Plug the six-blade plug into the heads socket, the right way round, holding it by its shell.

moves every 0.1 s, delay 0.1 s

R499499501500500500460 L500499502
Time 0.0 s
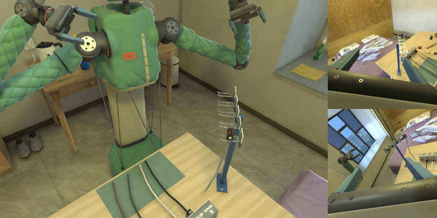C539 R433568447596523483475541412110e299649441 L588582494504520402409541505110e624676602

R502500499500499500460
R506503496499498499460
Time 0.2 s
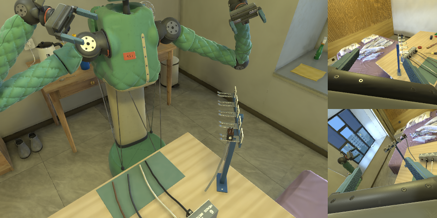C539 R433568446596523483475541412110e299649441 L588582494504520402409541505110e624676602

R513507489498495498460 L499499501
R520511481498492497460
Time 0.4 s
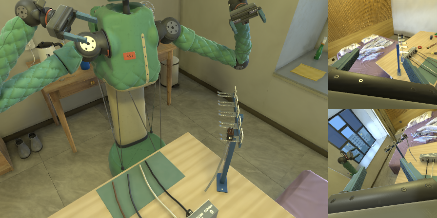C539 R435569445596522485477540411074e300650440 L588582494504520402409541505110e624676602

R527515474497490497468
R533519468497488496500 L500499501
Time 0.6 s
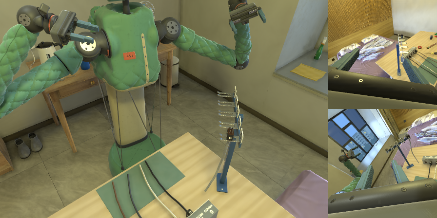C539 R439572440598520491484539410036e303654438 L588582494504520402409541505110e624676602

R536521466496486495500e547542477
R537521466496486495500e555545476
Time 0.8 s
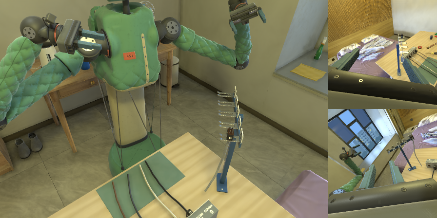C539 R447576433599517500493538408035e309660435 L588582494504520402409541505110e624676602

R536520466496486495500
R535520466496487495500
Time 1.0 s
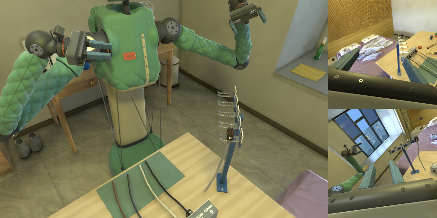C539 R454580426599514509504535406035e321669430 L588582494504520402409541505110e624676602

R535521466496486495500
R535520467496487495500 L499498502
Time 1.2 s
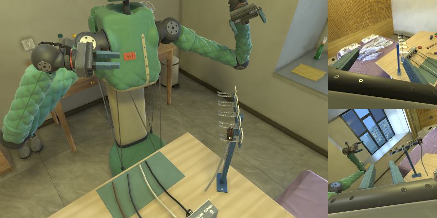C539 R462585419598510519515532406035e332677426 L588582494504520402409541505110e624676602

R536521466496486495500
R535521466496487495500e561524489
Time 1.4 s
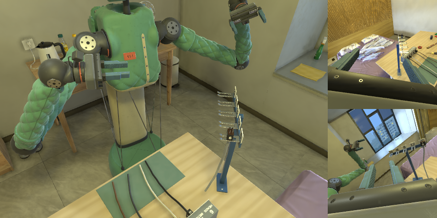C539 R470589412596508528525529408035e343683424 L588582494504520402409541505110e624676603

R535520466496487495500e560518490
R536521465496487496500e560513490
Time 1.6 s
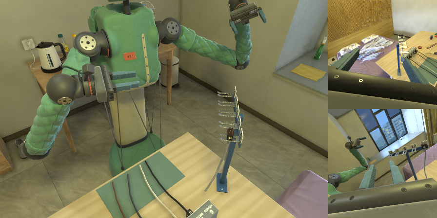C539 R477594404593505537535525410035e355688422 L588582494504520402409541505110e624676602

R535519466496487496500
R534520467496487495500
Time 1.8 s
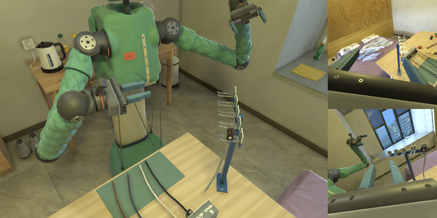C539 R485599397589504546545522413035e367691420 L588582494504520402409541505110e624676603

R534520466496487495500
R534520466496487496500
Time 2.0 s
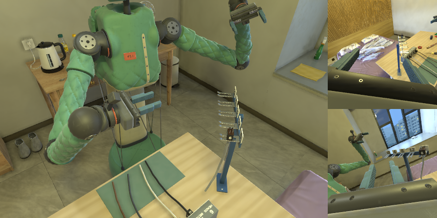C539 R492603390584502555554517417035e378692418 L588582494504520402409541505110e624676603

R535519466496486496500
R535520467496486495500
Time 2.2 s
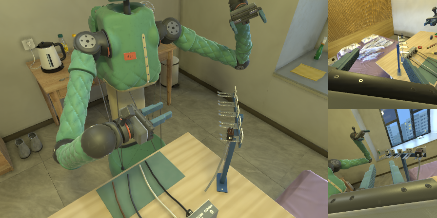C539 R500607383578501563562513423035e388691416 L588582494504520402409541505110e624676603

R536520467496487495500
R537520468496487496500
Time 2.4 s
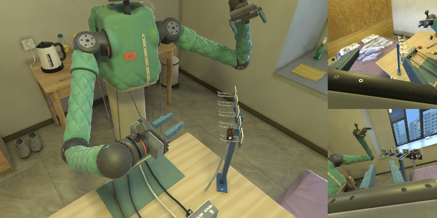C539 R508612376571500571571509430035e399687414 L588582494504520402409541505110e624676603

R537518470496488496500
R540518471496490496500
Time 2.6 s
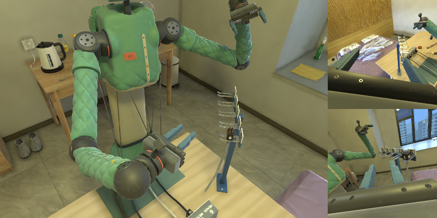C539 R516616369564499577577505436035e409682412 L588582494504520402409541505110e624676603

R541516478497493498500
R540512488498496499500
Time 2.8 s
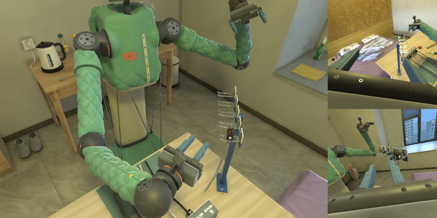C539 R525620363558499581581501442035e420675410 L588582494504520402409541505110e624676603

R536508499
R527504507499500500500
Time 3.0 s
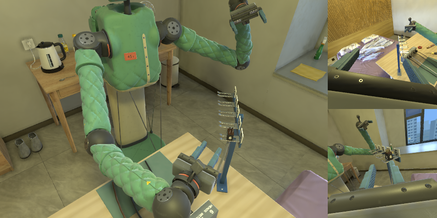C539 R533623361555500583583500445035e429669410 L588582494504520402409541505110e624675603

R518502510
R509500508
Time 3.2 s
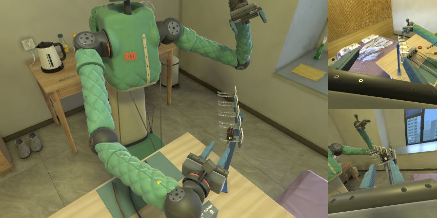C539 R539624363555500583583500445035e433668411 L588582494504520402409541505110e625675603

R503499505e511498503
hold
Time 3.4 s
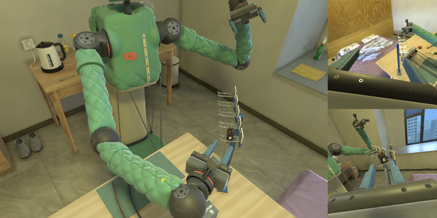C539 R540624365555500583583500445035e435668411 L588582494504520402409541505110e625675602

hold
R498498501
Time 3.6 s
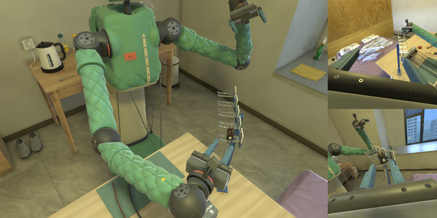C539 R541624365556500583583500444035e436669412 L588582494504520402409541505110e625675602

hold
R499499503
R501499505
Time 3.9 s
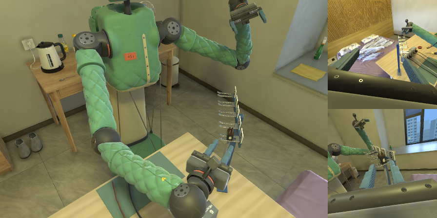C539 R541624365556500583583500444035e435669412 L588582494504520402409541505110e625675602

R503499509
R506498513
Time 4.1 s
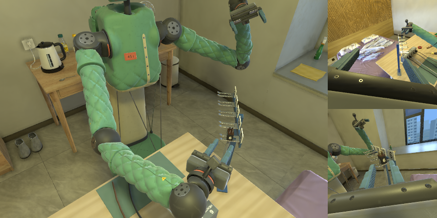C539 R541624366556500583583500444035e435669412 L588582494504520402409541505110e625675602

R507498515
R508498516
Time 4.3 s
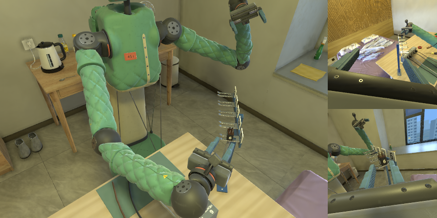C539 R543624368556500583583500444035e436671413 L588582494504520402409541505110e625675602

R507498516
R507499515
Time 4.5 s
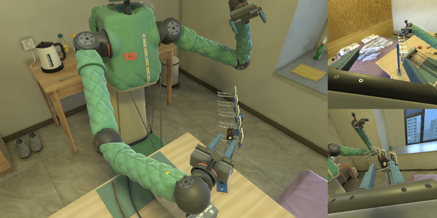C539 R544624371556500583583500444035e436672413 L588582494504520402409541505110e625675602

R507499513
R507499512
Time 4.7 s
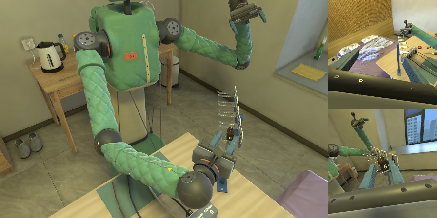C539 R546624374556500583583500444035e437674414 L588582494504520402409541505110e625675602

R505497510
R503498508
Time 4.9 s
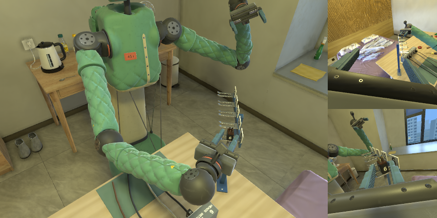C539 R548624377556500583583500444035e437675415 L588582494504520402409541505110e625675602

R500498505
hold
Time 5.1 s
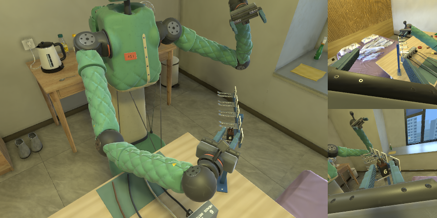C539 R549624378556500583583500444035e438676415 L588582494504520402409541505110e625675602

hold
R498498500501501499465
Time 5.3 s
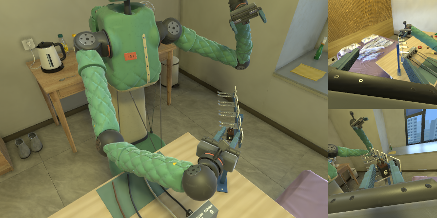C539 R549624379556500583583500444035e438676416 L588582494504520402409541505110e625675602

hold
R499499501500500500500
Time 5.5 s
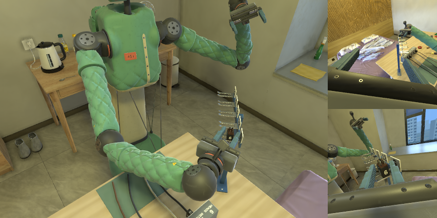C539 R549624379556500583583500444035e438676416 L588582494504520402409541505110e625675602

hold
hold
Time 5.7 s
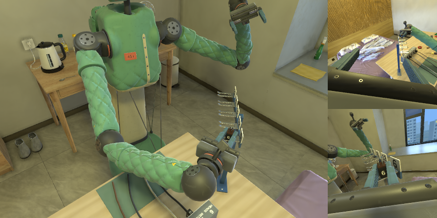C539 R549624379556500583583500444017e438676416 L588582494504520402409541505110e625675602

hold
hold
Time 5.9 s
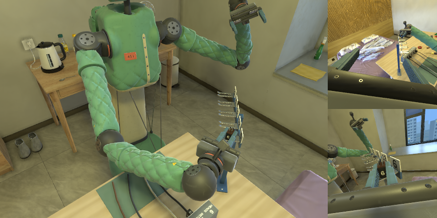C539 R549624379556500583583500444017e438676416 L588582494504520402409541505110e625675602

hold
R497497501
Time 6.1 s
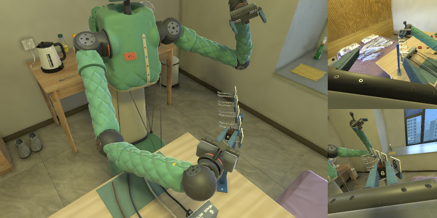C539 R549624379556500583583500444017e438676416 L588582494504520402409541505110e625675602

R495495501
R490493502
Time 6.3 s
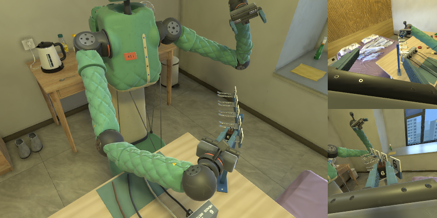C539 R549624379556500583583500444017e438676416 L588582494504520402409541505110e625675602

R484491503
R475492504
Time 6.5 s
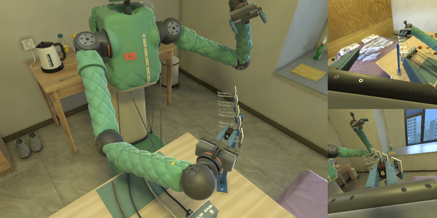C539 R548623379556500583583500444017e437677415 L588582494504520402409541505110e625675602

R467494506
R462497506
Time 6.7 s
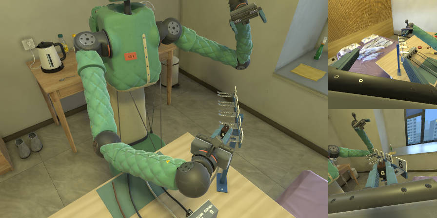C539 R544622380556500583583500444017e433678415 L588582494504520402409541505110e625675602

R461497506
R470497505
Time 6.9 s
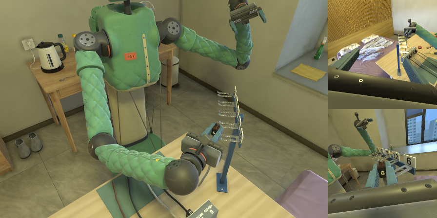C539 R536621381556500583583500444017e428681415 L588582494504520402409541505110e625675602

R480497504
R490498503
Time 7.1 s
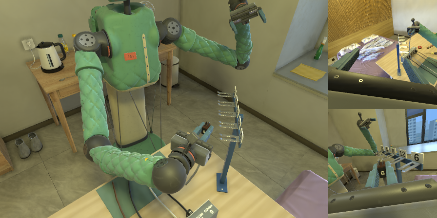C539 R530621382557500582582500443017e423684415 L588582494504520402409541505110e625675603

L499499501
hold
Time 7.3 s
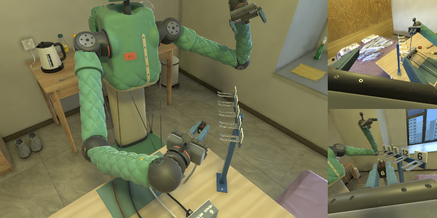C539 R528621382556500583583500444017e421685415 L588582494504520402409541505110e625676603

L498498501
hold
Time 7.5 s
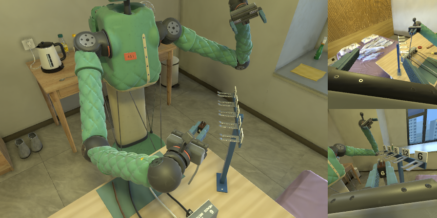C539 R528621382556500583583500444017e421685415 L588582494504520402409541505110e624676603

hold
R498498501
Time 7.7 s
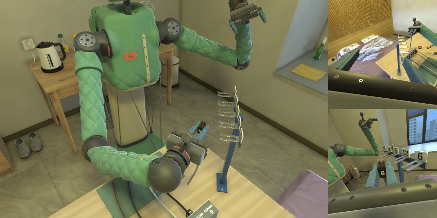C539 R528621382556500583583500444017e421685415 L588582494504520402409541505110e625676602

R497497501
hold
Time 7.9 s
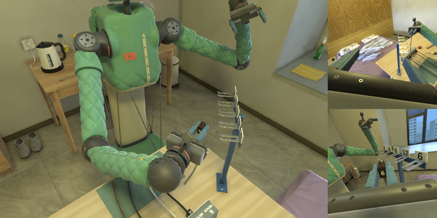C539 R527621382556500583583500444017e421685415 L588582494504520402409541505110e625676603

hold
hold
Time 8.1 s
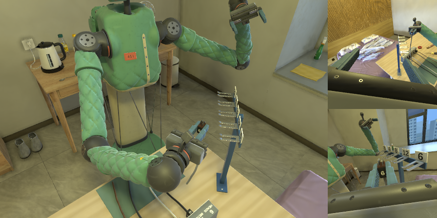C539 R527621382556500583583500444017e421685415 L588582494504520402409541505110e625676603

hold
hold
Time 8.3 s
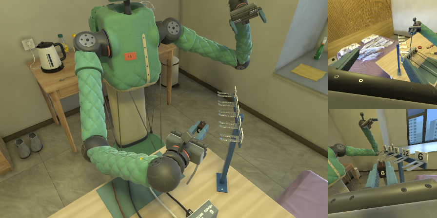C539 R527621382556500583583500444017e421685415 L588582494504520402409541505110e625676603

hold
hold
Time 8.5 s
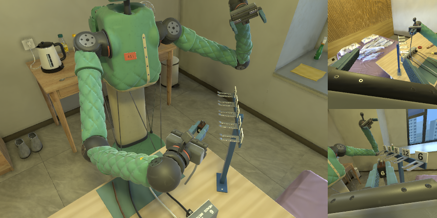C539 R527621382556500583583500444017e421685415 L588582494504520402409541505110e625676603

hold
hold
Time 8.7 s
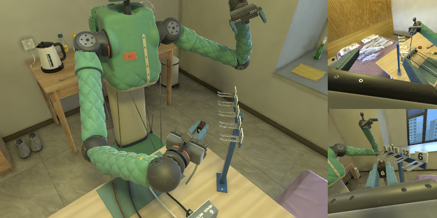C539 R527621382556500583583500444017e421685415 L588582494504520402409541505110e625676603

hold
R496499503500502501500
R492501506500504503500
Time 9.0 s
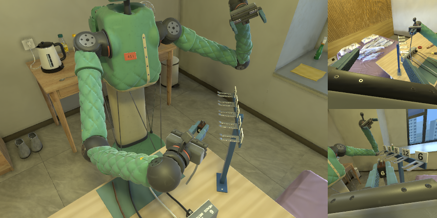C539 R527621382556500583583500444017e421685415 L588582494504520402409541505110e625676603

R487505510500507505500e483513504
R483510513500510508500e474517506
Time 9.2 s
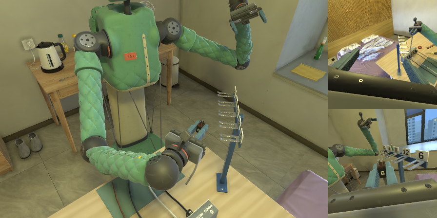C539 R526621383558501581581502442017e418686415 L588582494504520402409541505110e625676602

R481516516500513510500
R480521517500515511500
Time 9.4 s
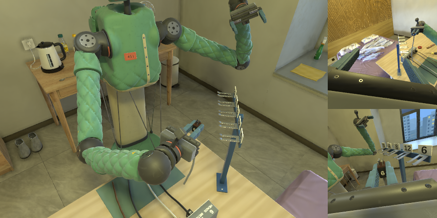C539 R523623386564505577577506436017e412690417 L588582494504520402409541505110e625675603

R482527516499515512500
R484530514499515513500
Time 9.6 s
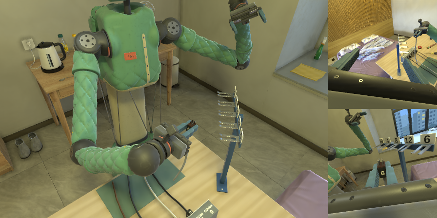C539 R520627389571510570569512428017e403694419 L588582494504520402409541505110e624676603

R487532512500515512500
R489534511500516512500
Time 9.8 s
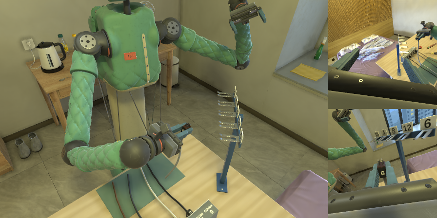C539 R517634392577518562559517421017e393697420 L588582494504520402409541505110e624676603

R490536510499516512500
R491536508499516513500e468507510
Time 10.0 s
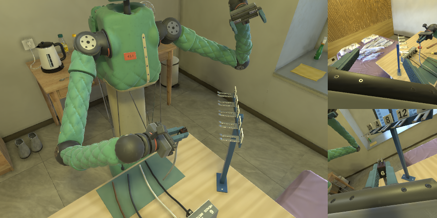C539 R515641394582524553548522415017e384700423 L588582494504520402409541505110e624676603

R493538507500516513500
R494538506500516512500
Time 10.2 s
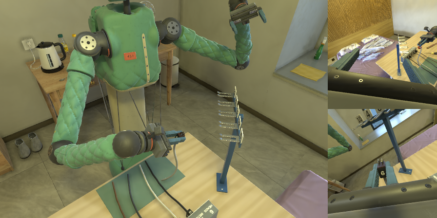C539 R513649396584532543536525410017e376701425 L588582494504520402409541505110e624676603

R495539504499515512500
R495539503499515513500
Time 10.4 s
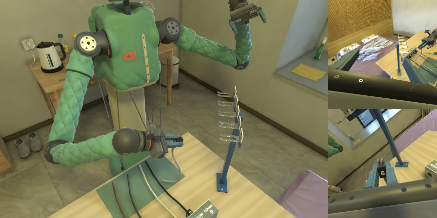C539 R512657397586540533523527407017e369702427 L588582494504520402409541505110e624676603

R496540502500516513500
R497539501500517513500
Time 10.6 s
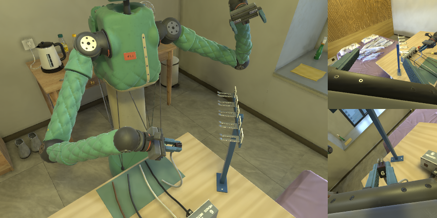C539 R511665398585547524511528405017e364702428 L588582494504520402409541505110e624676603

R498539500499516513500e496503504
R499538499499516513500
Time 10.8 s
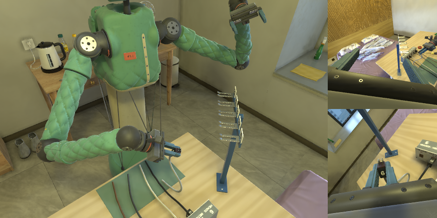C539 R511674398582555514497529404017e361702429 L588582494504520402409541505110e624676603

R500539497500516513500
R501538495500516513500
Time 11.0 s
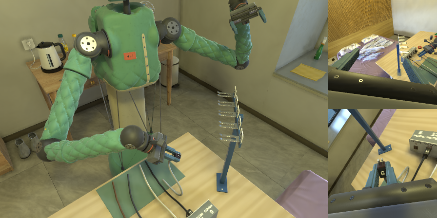C539 R511682398578563504483527405017e360703430 L588582494504520402409541505110e624676603

R503538493499516513500
R504537492499516512500
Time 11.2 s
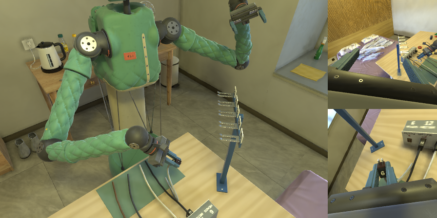C539 R512690396572569496470525408017e361703430 L588582494504520402409541505110e624676603

R506535491500515512500
R507536488500516513500
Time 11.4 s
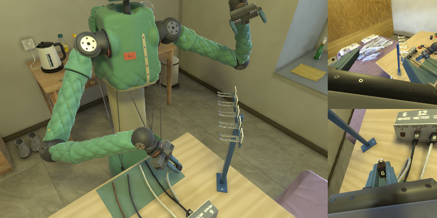C539 R513698395565575487458521412017e364705430 L588582494504520402409541505110e624676603

R508533485499516513500
R509531483499516513500
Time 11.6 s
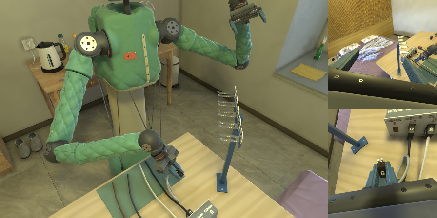C539 R514706392556581481447517417017e369706430 L588582494504520402409541505110e624676603

R512527480499515512500
R514524477499514511500
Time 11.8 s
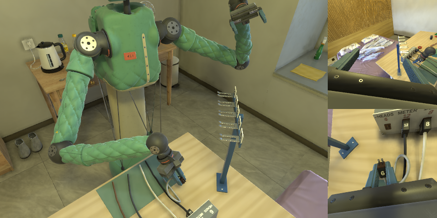C539 R516713389545585475436511424017e375707429 L588582494504520402409541505110e624676603

R517521474499512509500
R518516474499509507500
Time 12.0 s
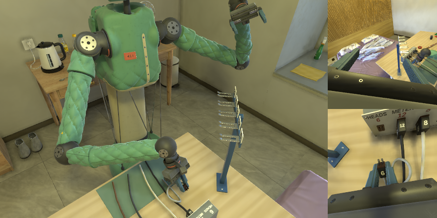C539 R520718384535589470428505430017e383707428 L588582494504520402409541505110e624676603

R517511477499506504500
R513507481
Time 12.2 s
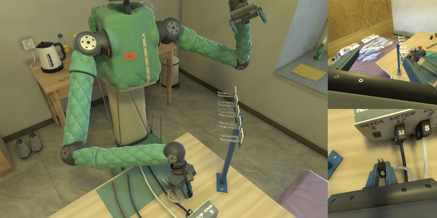C539 R524722379528590468424501435017e390706427 L588582494504520402409541505110e624676603

R508503487
R504501492e512501501
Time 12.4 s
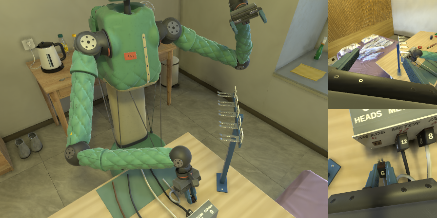C539 R527724375526591467422499438017e395705426 L588582494504520402409541505110e624676602

hold
R500499500500500500500
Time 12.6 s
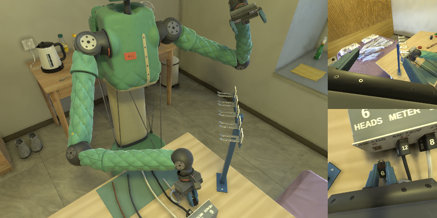C539 R528724373526591466422499438017e396705426 L588582494504520402409541505110e624675603

hold
hold
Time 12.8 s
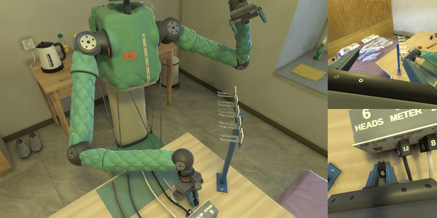C539 R528725373526591467422499438017e397705426 L588582494504520402409541505110e624676603

R499499499502500501500
R499500499505500503500
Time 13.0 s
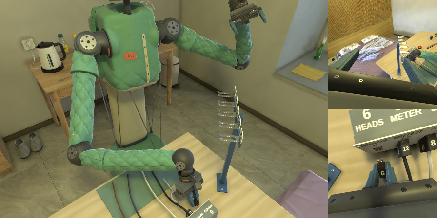C539 R529725373525591467422499438017e397705426 L588582494504520402409541505110e624676603

R500500499509499506500
R500500498512499509500
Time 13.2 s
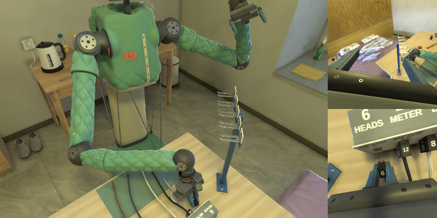C539 R529725372523592470422499438017e398704425 L588582494504520402409541505110e624676603

R501498498515499511500
R501498499515500512500e532478487
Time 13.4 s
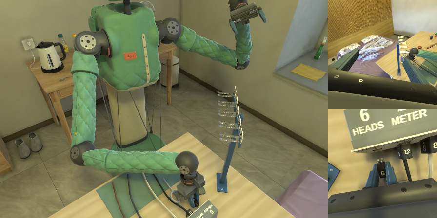C539 R529725372518596477422500437017e402702424 L588582494504520402409541505110e624676603

R501498498513500510500e527473484
R501498497511500508500
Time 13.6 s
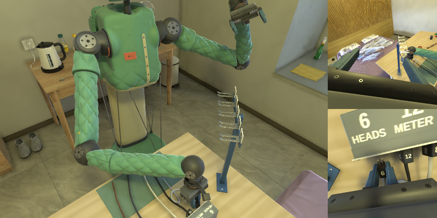C539 R529725372509599488422500437017e408698422 L588582494504520402409541505110e624676603

R500498496507500505500
R501498497503499502500
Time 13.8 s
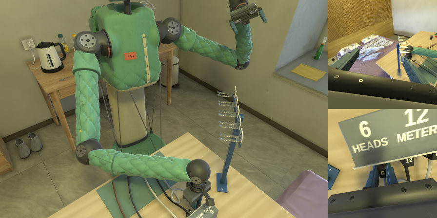C539 R530725371503600496422500437017e412693419 L588582494504520402409541505110e624675602

R502498497
R503499497
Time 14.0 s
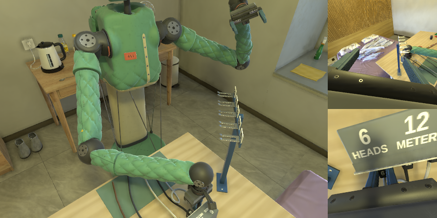C539 R530725370501600499422500437017e414692418 L588582494504520402409541505110e624675603

R503499496
R502499495
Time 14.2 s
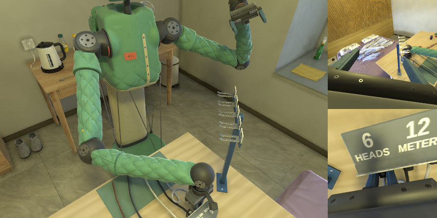C539 R531725369501600499423500437017e415691418 L588582494504520402409541505110e624675603

R503499495
R503499494
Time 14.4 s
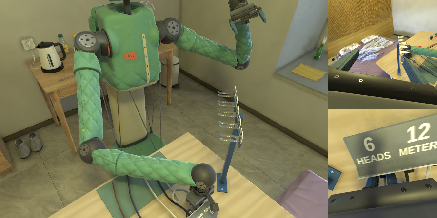C539 R531725369501600499423500437017e416691418 L588582494504520402409541505110e624675603

R504499493
R504499493
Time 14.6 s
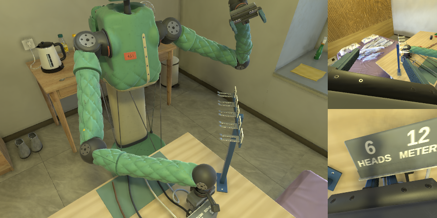C539 R532725368500600499423500437017e417690418 L588582494504520402409541505110e624675602

R504499493
R503499494
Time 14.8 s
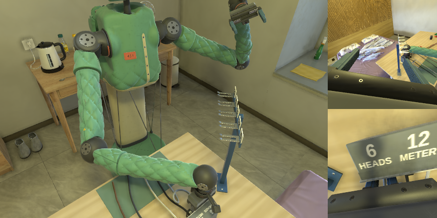C539 R533725367500600500423500437017e418690418 L588582494504520402409541505110e624676602

hold
hold
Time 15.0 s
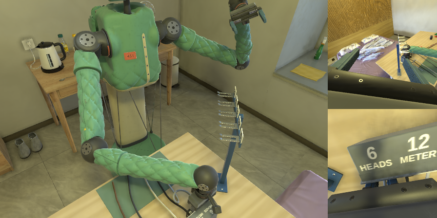C539 R533725367500600500423500437017e419690418 L588582494504520402409541505110e624676602

hold
R500499498
R499499499
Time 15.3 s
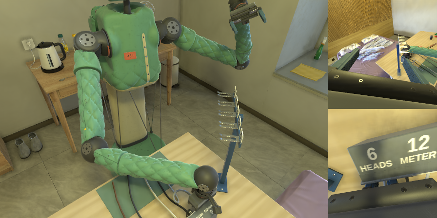C539 R533725367500600500423500437017e419690418 L588582494504520402409541505110e624676602

R498499501499500499500
R497499501
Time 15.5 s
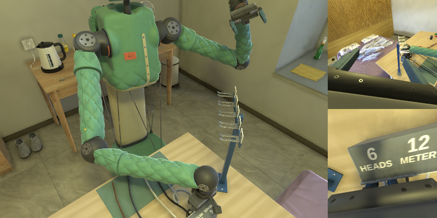C539 R533725367500600500423500437017e418690418 L588582494504520402409541505110e624676602

hold
hold
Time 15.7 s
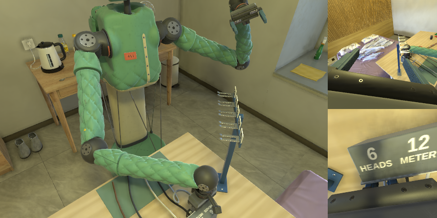C539 R533725367500600499423500437017e418690418 L589582494504520402409541505110e624675602

R498499501
R499498500500500499517
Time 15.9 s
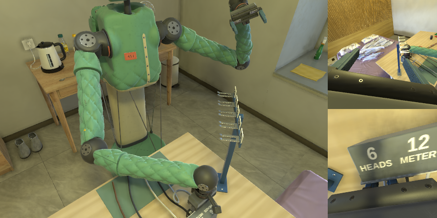C539 R533725367501600499423500437017e418690418 L588582494504520402409541505110e625675603

hold
hold
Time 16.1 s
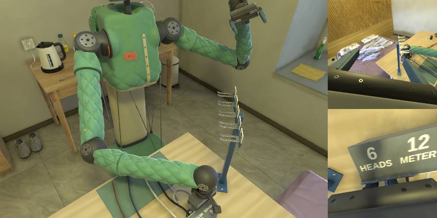C539 R533725367501600499422500437017e418690418 L588582494504520402409541505110e625675603

hold
R499498500
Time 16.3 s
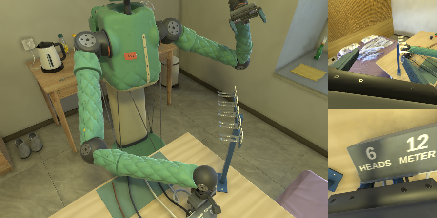C539 R533725367501600499422500437034e417690418 L588582494504520402409541505110e625675602

R499494501
R498488502
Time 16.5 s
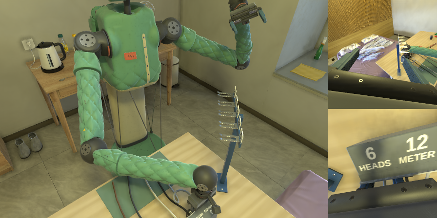C539 R533725367501600499423501437034e417690418 L588582494504520402409541505110e624675603

R497478503499500499500
R495470504497500498526
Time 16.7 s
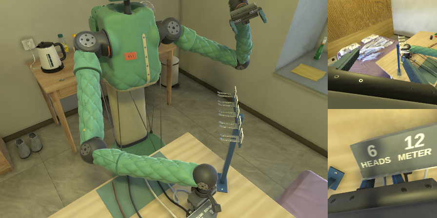C539 R533722367502600499423501437034e417689417 L588582494504520402409541505110e624675603

R493465506495500496500
R492465510492500494500
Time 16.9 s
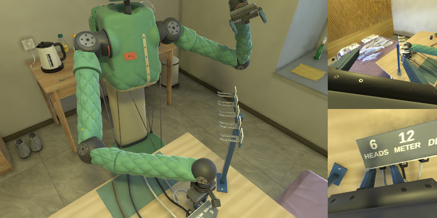C539 R532716368503600496423500437034e416688416 L588582494504520402409541505110e624675603

R489466513490500492500e480505500
R486468516488500490500
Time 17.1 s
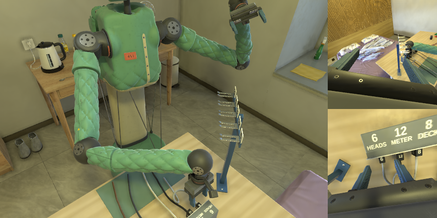C539 R530709370508599490423500437060e412687415 L588582494504520402409541505110e624675603

R485473518488500490500
R486477518489500491500
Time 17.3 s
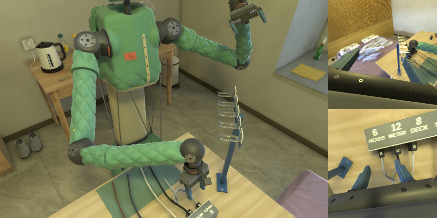C539 R527702373515597481423500437060e405689415 L588582494504520402409541505110e625676603

R489485514492500494500
R492490509495500496500
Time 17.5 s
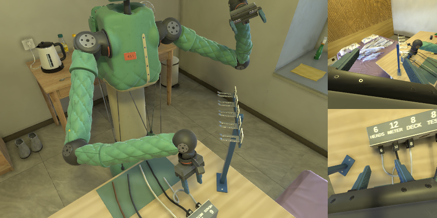C539 R525698377521594474423500437060e399690416 L588582494504520402409541505110e624675603

R496496505498500498500
R498498502
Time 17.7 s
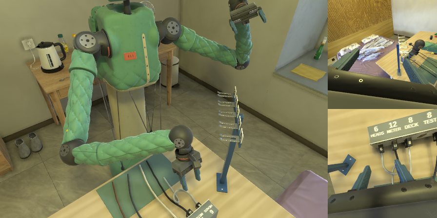C539 R524697378523593471423500437060e396691416 L588582494504520402409541505110e624676603

hold
hold
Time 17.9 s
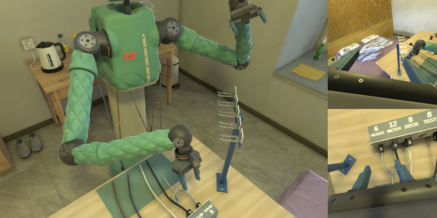C539 R524697378523593471423500437060e395691416 L588582494504520402409541505110e624676603

hold
hold
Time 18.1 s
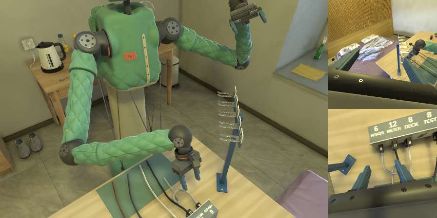C539 R524697378523593471423500437060e395691416 L588582494504520402409541505110e624676602

hold
hold
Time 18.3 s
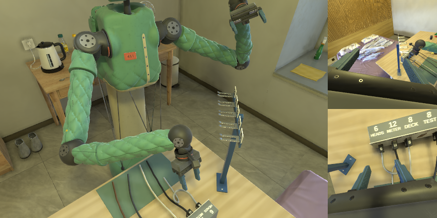C539 R524697378523593471423500437060e395691416 L588582494504520402409541505110e624676602

hold
hold
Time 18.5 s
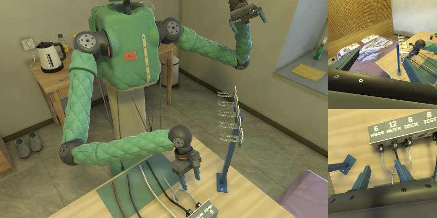C539 R524697378523593471423500437060e395691416 L588582494504520402409541505110e624676602

hold
hold
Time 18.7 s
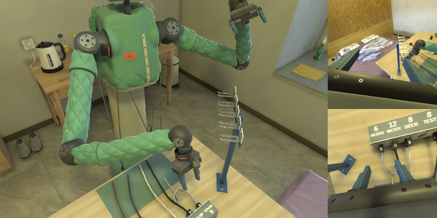C539 R524697378523593471423500437060e395691416 L588582494504520402409541505110e624676602

done
